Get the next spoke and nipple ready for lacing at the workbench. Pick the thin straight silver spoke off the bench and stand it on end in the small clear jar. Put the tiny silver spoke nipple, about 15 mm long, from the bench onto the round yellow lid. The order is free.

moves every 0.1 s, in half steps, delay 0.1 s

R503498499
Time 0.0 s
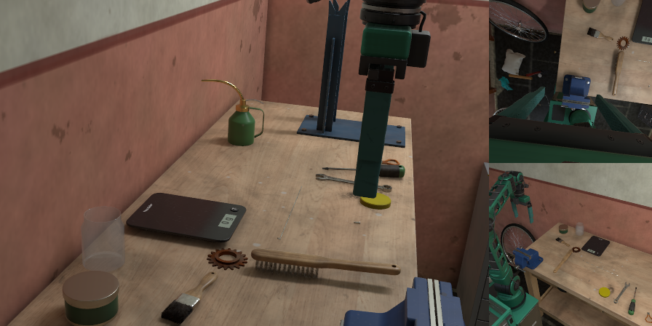C522 R543569413500600500524500597128e647513423

R506498508
R508500521
R514504547
R520510574
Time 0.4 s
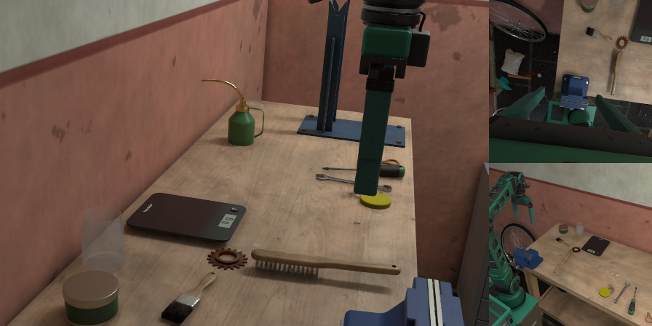C522 R543570417500600500524500597128e648513423

R525512592
R526516601500500500494
R527518604
R529522604502500501487
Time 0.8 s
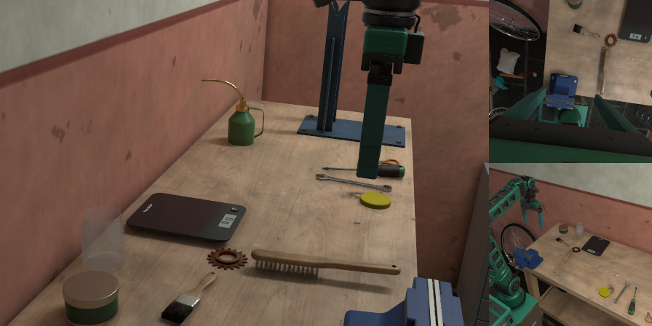C522 R549574439500600499524501597122e652514420

R528522606
R527524604502500501488
R525528603
R527530604502500501487
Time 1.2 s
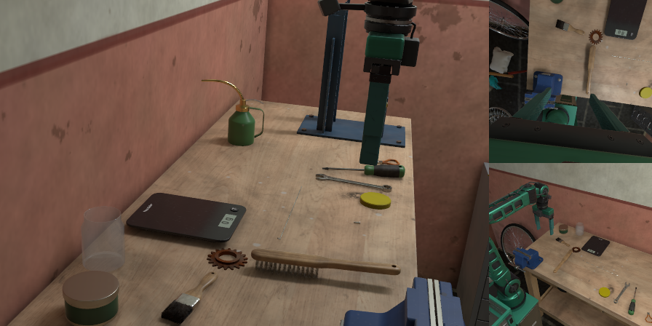C522 R554578459500600499524501597097e651514417

R528534602
R526534599503502499488
R524538600
R526542601502500501487
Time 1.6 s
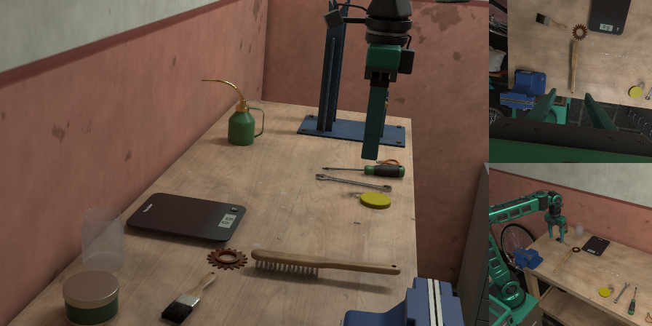C522 R559586481500600500524500597072e644513416

R526544599
R525548597502500501488
R524552594
R525554590503500499487
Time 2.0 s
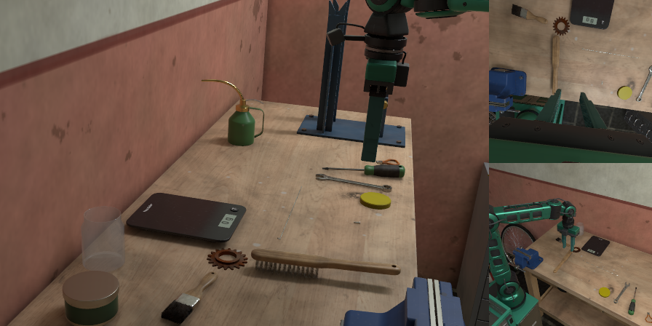C522 R565598504500600500524501597047e633512426

R523560592
R522562587500500500494
R521568583
R521574578
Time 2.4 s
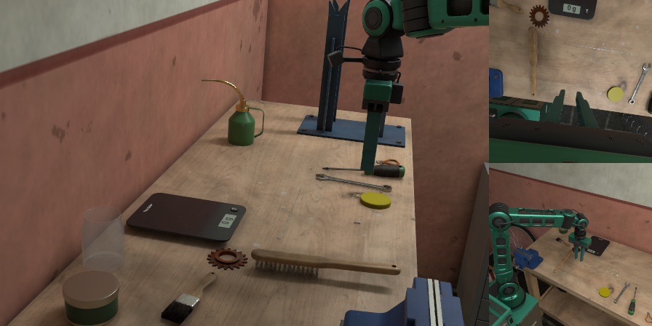C522 R569612523500600499524501597028e624514438

R517582569
R516586560
R513592551
R512590535
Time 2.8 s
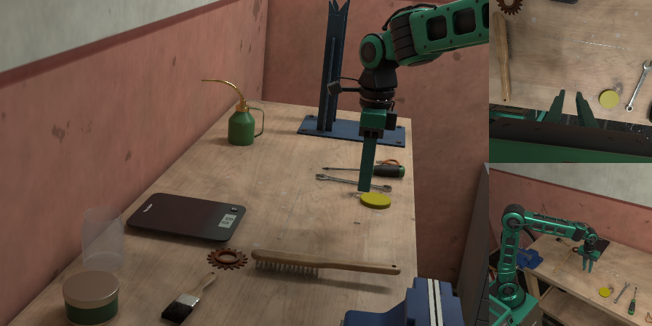C522 R572628535500600499524501597028e618516449

R508576520
R504550508
R503526503
R502508501
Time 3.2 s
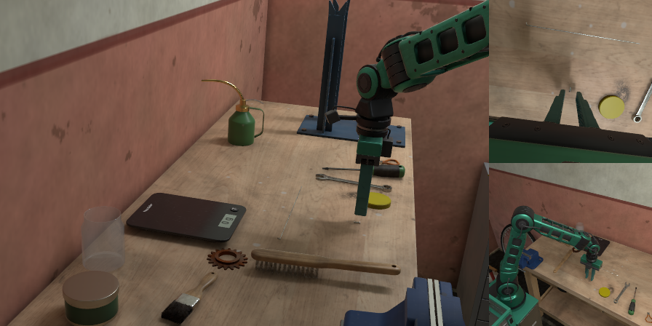C522 R573643539500600499524501597028e612520458

hold
hold
R503498499
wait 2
R504496499
hold
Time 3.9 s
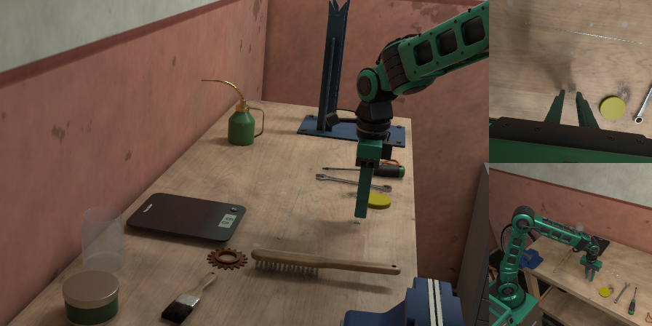C522 R573643539500600500524500597028e613520457

hold
hold
R503500499
R501504498
R500508500
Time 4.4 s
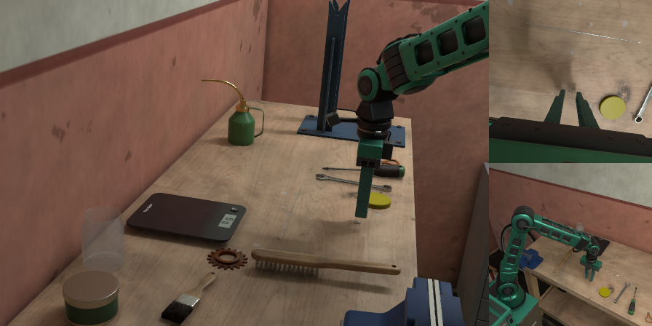C522 R573643539500600500524500597028e613520457

R500510500
R503510499
R501510498
R503510499
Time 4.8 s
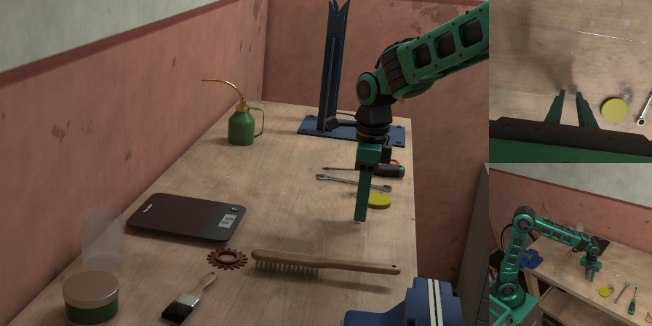C522 R573646539500600500524500597028e612520458

R502510501
R502510501
R503510499
R503510499
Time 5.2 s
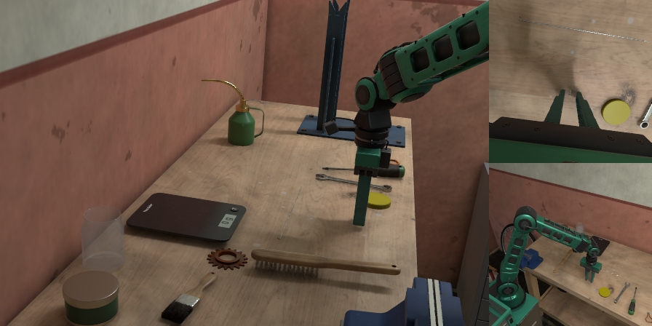C522 R573648539500600500524500597028e611521460

R502510501
R502510501
R503498499
hold
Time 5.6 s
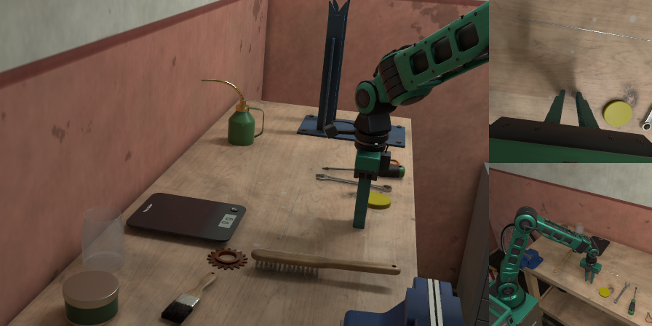C522 R573649539500600500524500597028e611521460

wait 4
R502498501500500500472
hold
hold
hold
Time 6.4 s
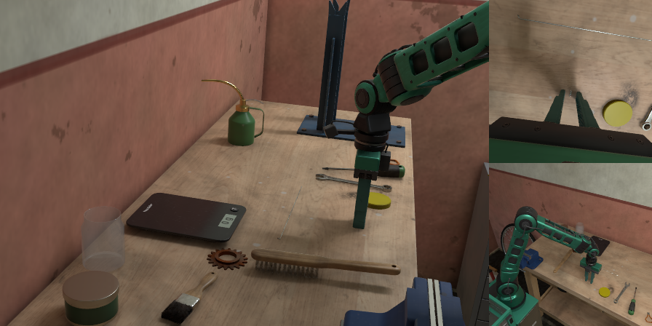C522 R573649539500600500524500597028e611521460

hold
hold
hold
R502482501
R502466501
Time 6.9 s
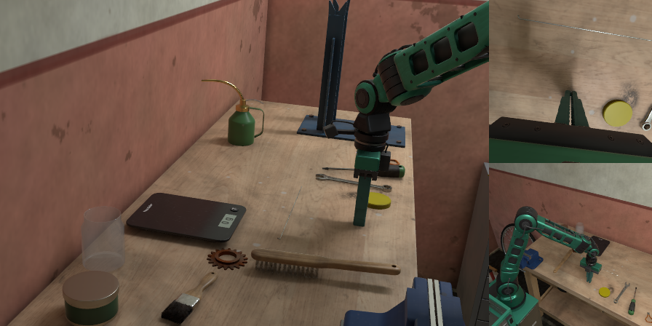C522 R573648539500600500524500597005e611521459

R503456499
R503458499
R503470499
hold
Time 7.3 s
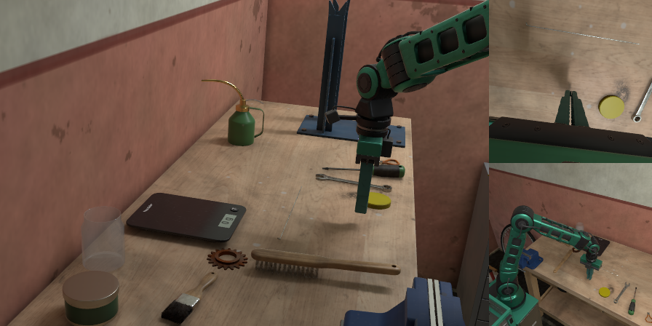C522 R573640539500600500524500597005e613519456

hold
hold
R505494504500498500500
R509490511500492500500
R517482525500484500500
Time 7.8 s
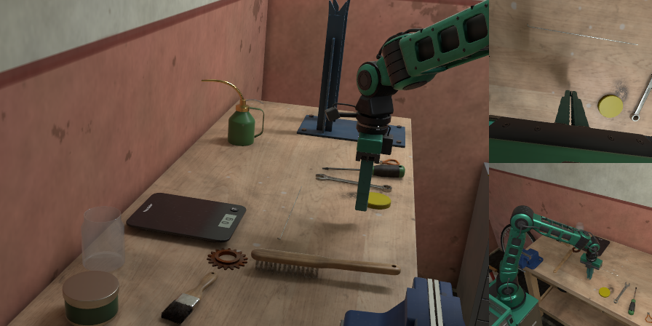C522 R573640539500600500523500597005e613519456

R524478537502476501500
R531476548502470501500
R533478555500468500500
R535484560500468500500
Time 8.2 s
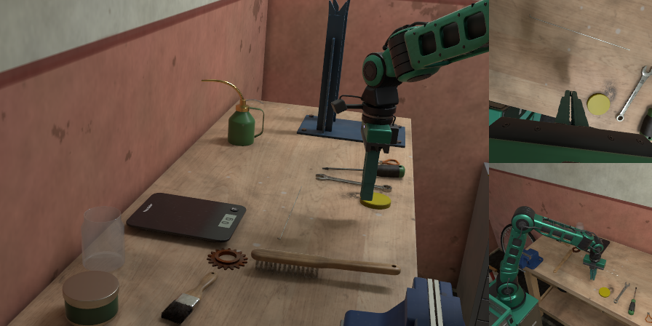C522 R578635548500600500504500600005e613521461

R533492559500466500500
R538502559500466500500
R534512557500466500500
R531528548502472501500
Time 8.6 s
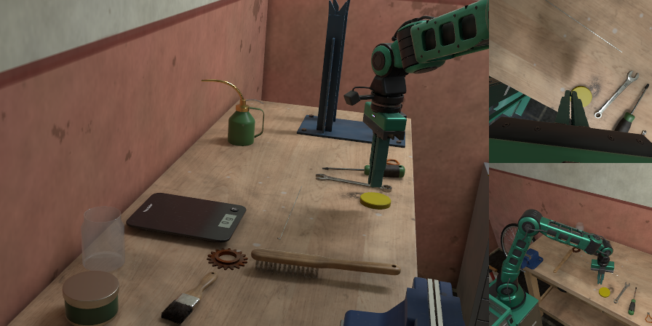C522 R585635561501600500479501598005e611525470

R522540535502480501500
R514538521
R506526508500498500500
R502512501
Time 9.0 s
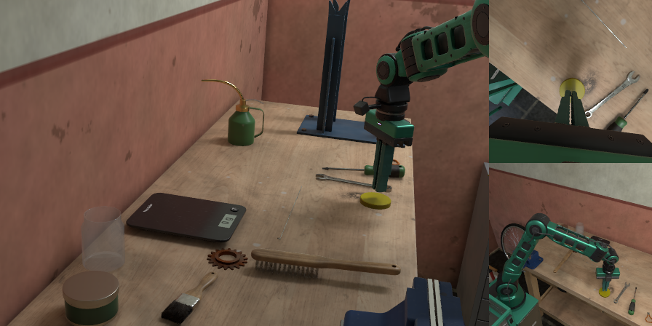C522 R589642567500600500468500595005e609529476

hold
hold
R503500499
R503504499
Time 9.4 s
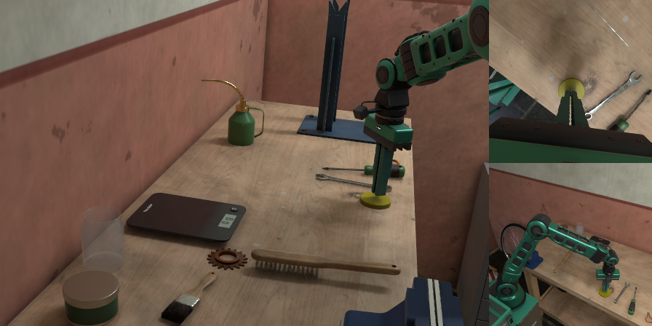C522 R589643567500600500468500595005e609529476

R502508501
R502510501
R503510499
R503510499
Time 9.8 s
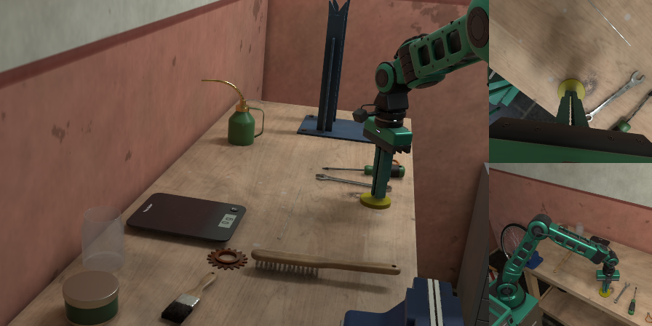C522 R589645568500600500468500595005e609529477

R503510499
R503510499
R503498499
hold
hold
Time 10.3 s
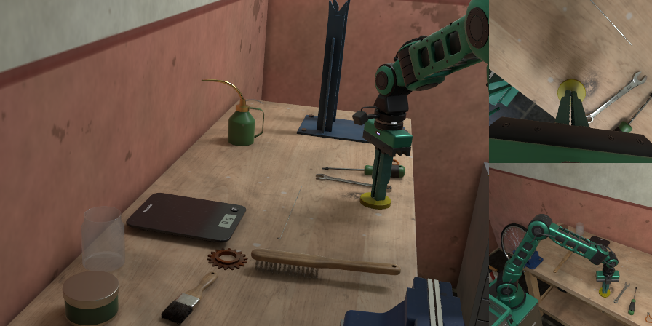C522 R589646567500600500468500595005e609529477

hold
hold
hold
R502498501500500500517
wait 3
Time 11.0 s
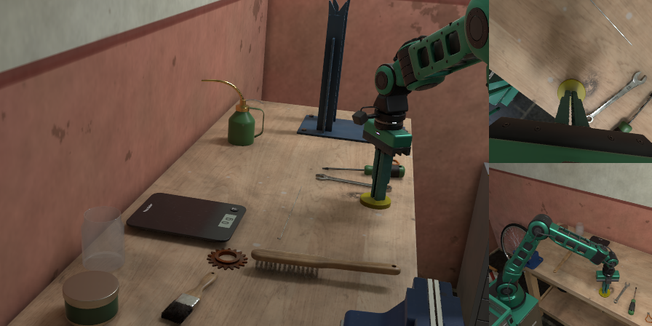C522 R588646567500600500468500595020e608529477

hold
hold
R501486498
R497470497499498502500
R485450493499492502500
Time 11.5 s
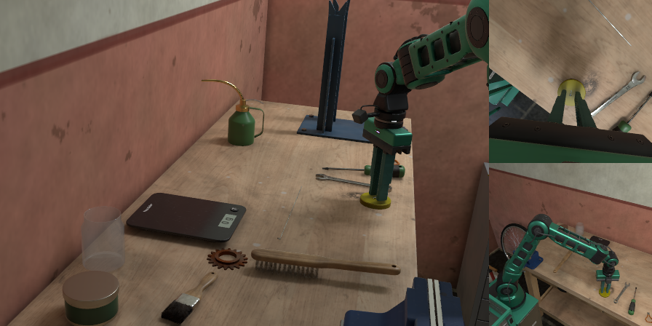C522 R588643567500600500467500594022e609529476

R473440487500482500503
R454442479500472500500
R447454476500466500504
R439466474500462500500
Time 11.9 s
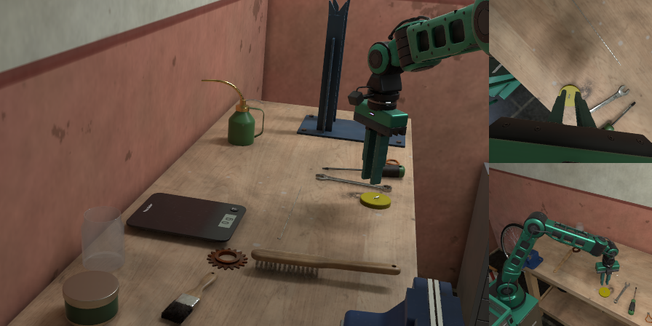C522 R579632564500600500451500587026e608526471

R434474470500460500500
R432484469500462500500
R430490469500462500500
R430498469500462500500
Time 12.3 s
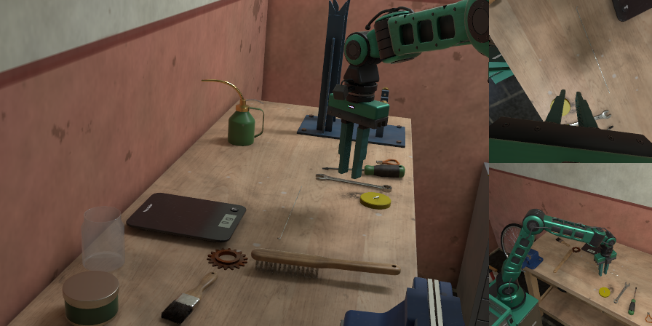C522 R564628557500600500428500569026e603526467

R432504469499462502503
R432512469499462502500
R434518470500462500500
R435528473500462500500
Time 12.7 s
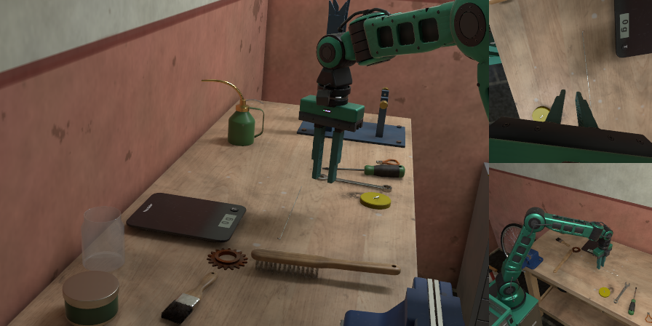C522 R551630552500600500413500549029e599527465

R439536474500462500500
R449548477499470502500
R456558479499480502500
R478550489
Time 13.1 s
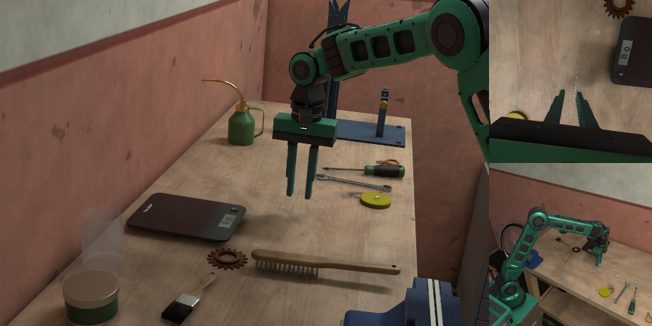C522 R538641546500600500403500525029e589531465

R490536492500496500500
R500514500
R501504498
hold
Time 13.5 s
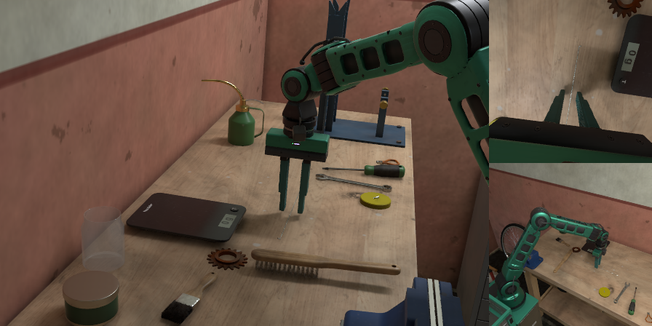C522 R536646545500600500403500524029e587532466

hold
R502500501
R502504501
R503508499
R503508499
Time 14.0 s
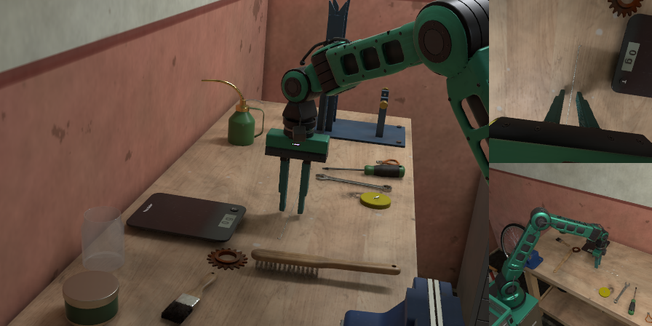C522 R536647545500600500403500524029e586532466

R503508499
R503510499
R503510499
R502510501
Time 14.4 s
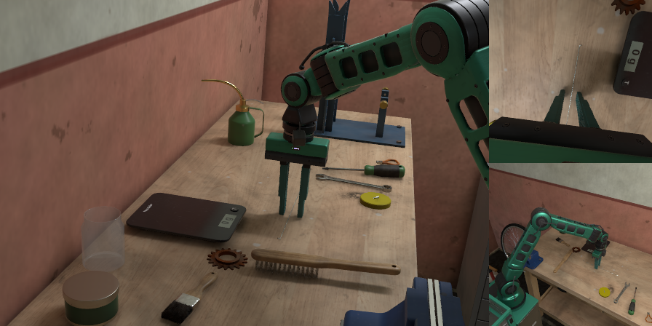C522 R536649545500600500403500524029e586533466

R503498499
hold
hold
hold
hold
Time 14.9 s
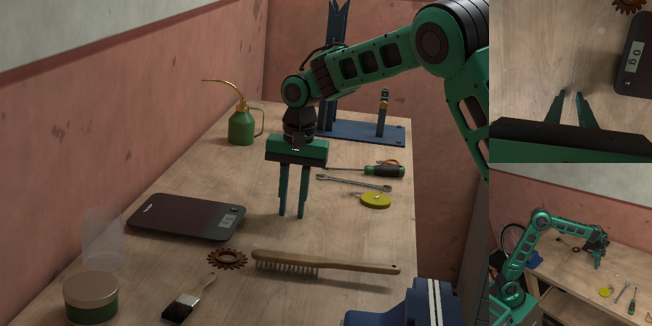C522 R536649545500600500403500524029e586533466

hold
R502498501500500500471
hold
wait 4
R503494499
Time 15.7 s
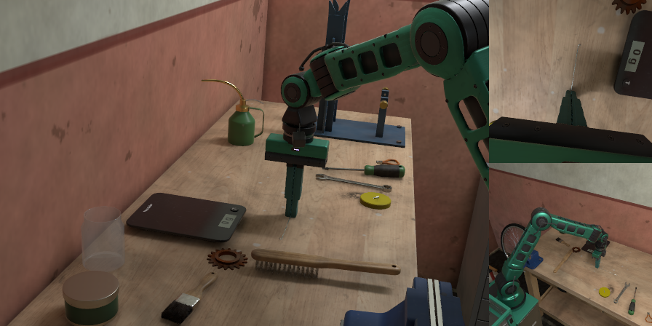C522 R536649545500600500403500524000e586533466

R503478499
R502462501
R502456501
R503462499
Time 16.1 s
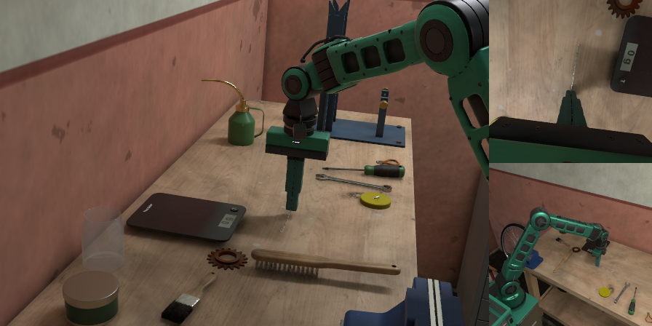C522 R536643545500600500403500524000e588531465

R503476499
hold
hold
R504498499
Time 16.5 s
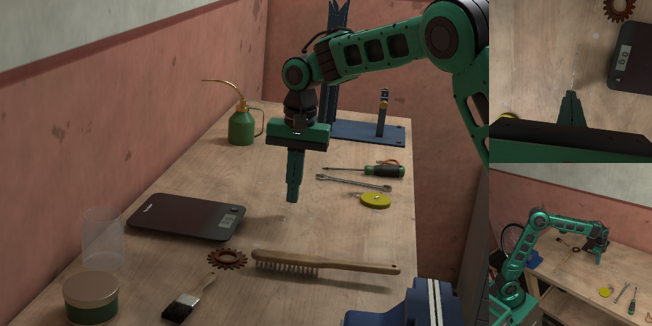C522 R536640545500600500403500524000e589531465

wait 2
R496492494499502502500
R487482487496502505500
R471464472491502508500
R453450457486504512500
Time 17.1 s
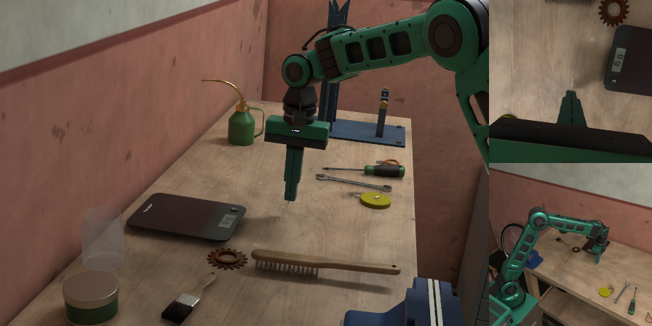C522 R534638544498600498403499525000e590530465

R438438444482504517500
R433432440479506518500
R429428439477506520500
R429430439475506519500
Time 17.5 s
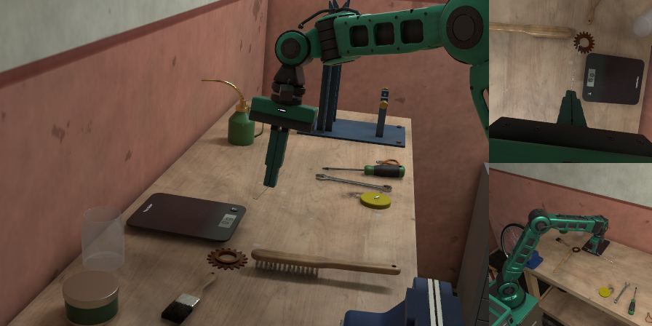C522 R518623530485597483405490530000e599530472

R428426436474506521500
R427428434474506523500
R426428436474506523500
R426428436474506523500
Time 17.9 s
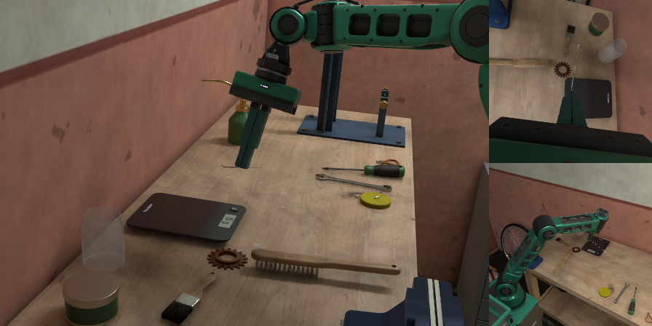C522 R503609517471590468408483536000e606534483

R424428435471506524500
R424428435470506526500
R422432435469506525500
R421430432470508528500
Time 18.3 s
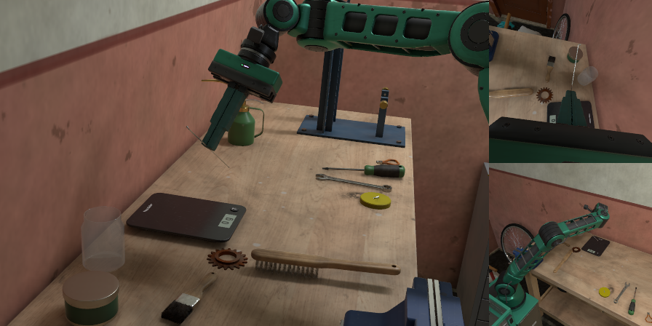C522 R486594504455576453414476544000e608540492

R421438434468508527500
R423440433470508528500
R424450437469508525500
R428452436470506526500e463538528
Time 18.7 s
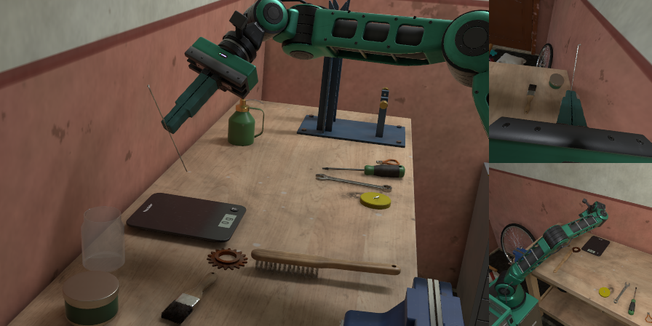C522 R469582490440555442421471555000e606544496

R429466441470508526500
R429476439470508528500
R432494438476506522500
R434512438486504512500
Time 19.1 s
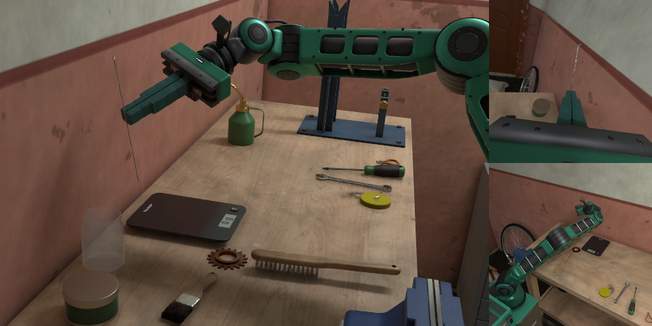C522 R456577479430533437428470563000e604547499

R454518449
R474522470499502502500
R488516486499502502500
hold
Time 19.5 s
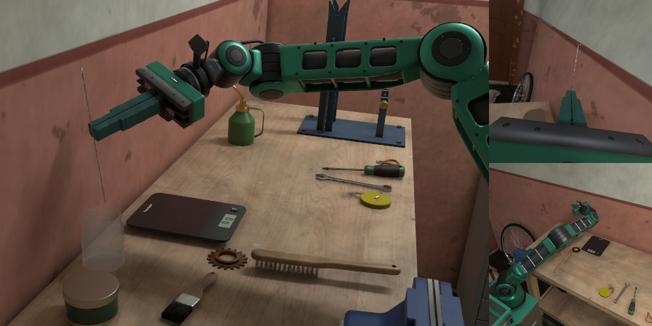C522 R446582470428528436430471565000e596549497

hold
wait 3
R504496501
hold
hold
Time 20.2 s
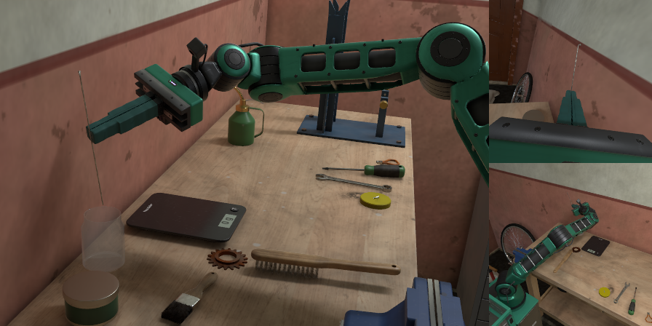C522 R446582470428528436430471566000e596549497

R504496499
hold
R504498499
R504508501
R503522503
R502540507
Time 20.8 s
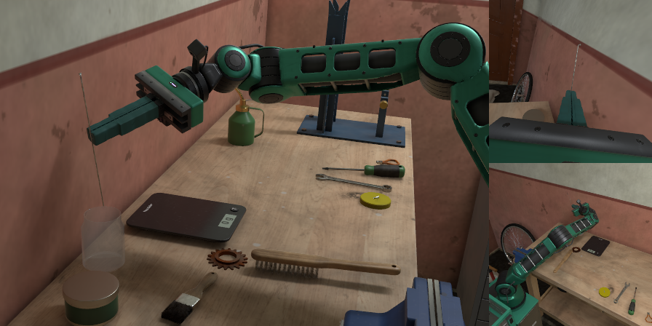C522 R446584470428528436431471566000e596550498

R503558509
R504568514
R503568511
R503568511
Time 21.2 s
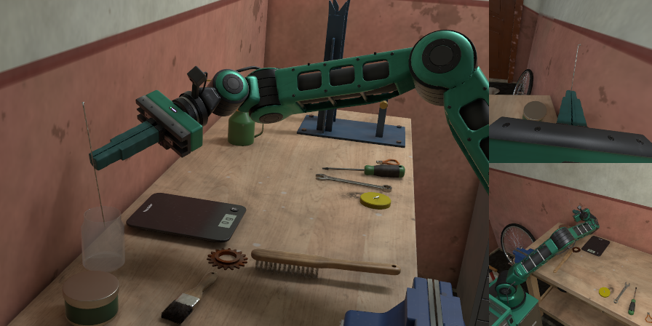C522 R446598473428528436431471566000e594554501

R503558509e468550527
R504542508
R503524505
R504508501
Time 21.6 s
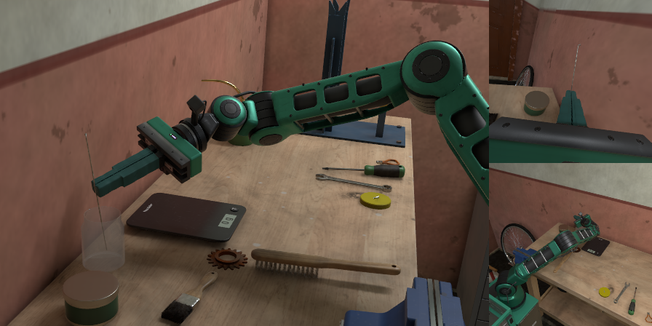C522 R446607474428528436431470566000e593558504

hold
hold
hold
R503498499
R503502499
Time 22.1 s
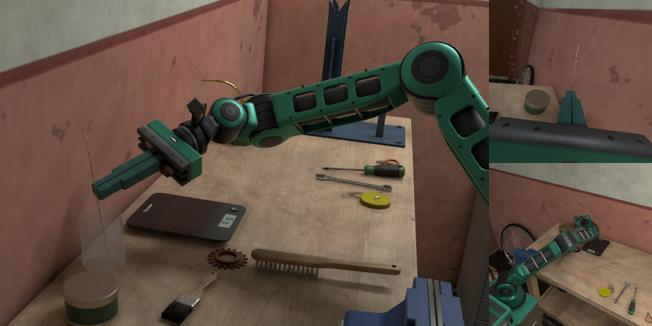C522 R446609474428528436431470566000e593558504

R503504499
R503506499
R504506499
R504506501
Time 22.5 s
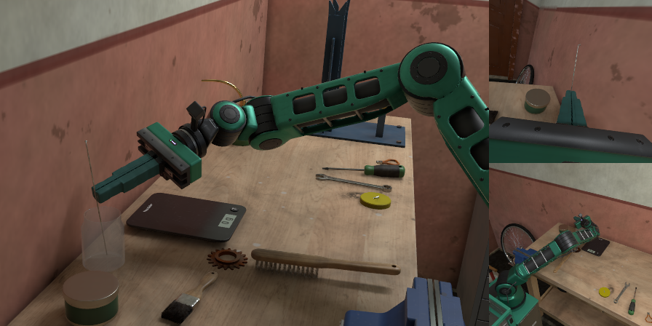C522 R446610474428528436430470566000e592559504

R503498499
R502498501
hold
hold
hold
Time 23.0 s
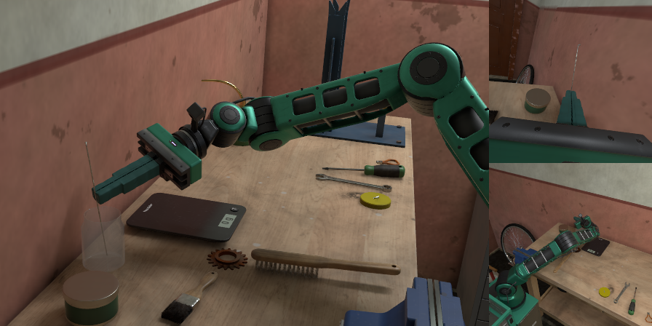C522 R446610474428528436430470566000e592559504

hold
R502498501500500500540
hold
hold
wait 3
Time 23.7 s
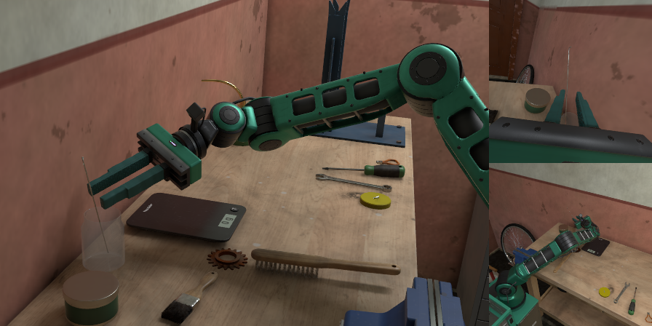C522 R446610474428528436430471566040e592559505

R504496499
R511494506
R517490512
R530482525
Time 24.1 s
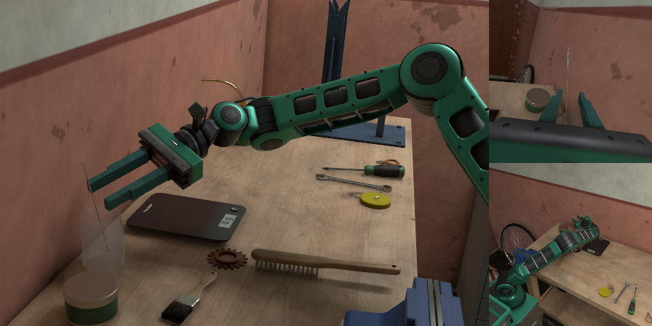C522 R447610476428528436431470566040e594559505

R545476536
R558466546
R561460552
R558458548
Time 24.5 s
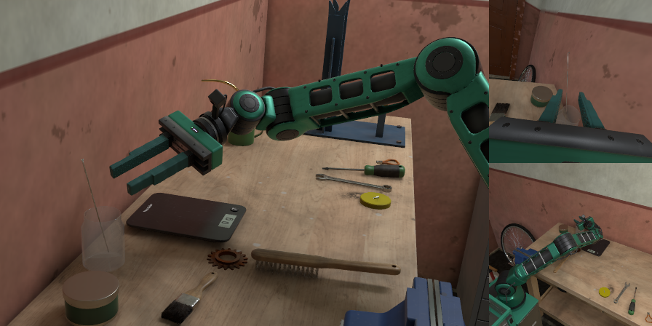C522 R458604485428528437431470566040e603556506

R548462541
R535472528
R523482518
R513488506
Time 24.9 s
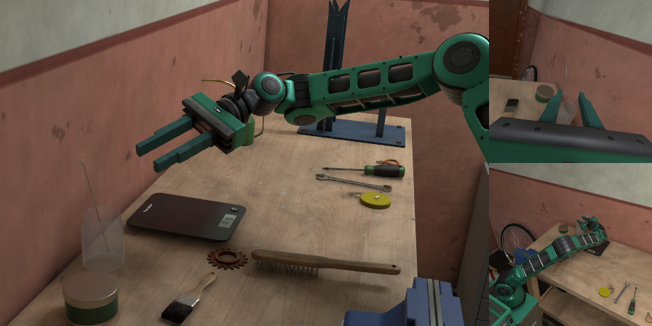C522 R466598492428528436431470566040e609554507

hold
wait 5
R504498501
hold
hold
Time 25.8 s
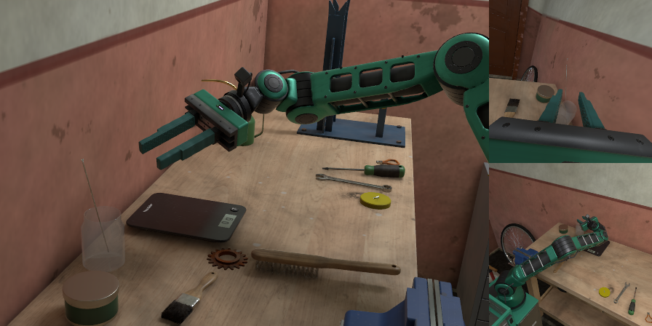C522 R466598492428528436430470566040e609554508

R503496499
hold
hold
hold
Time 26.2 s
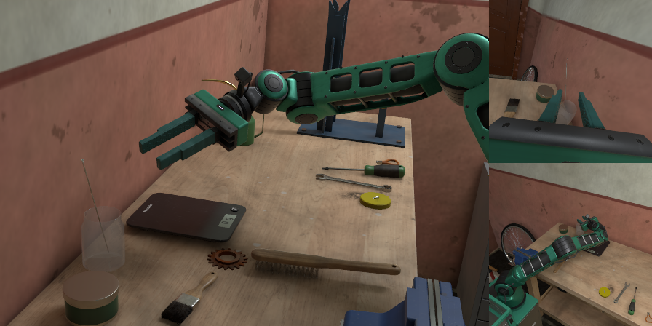C522 R466598492428528436430470566040e609554508

hold
hold
hold
hold
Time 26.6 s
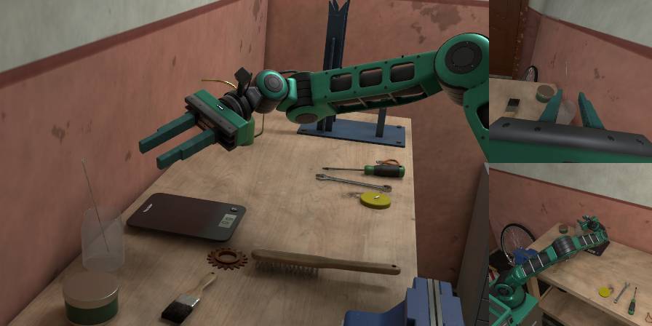C522 R466598492428528436430470566040e609554508

done
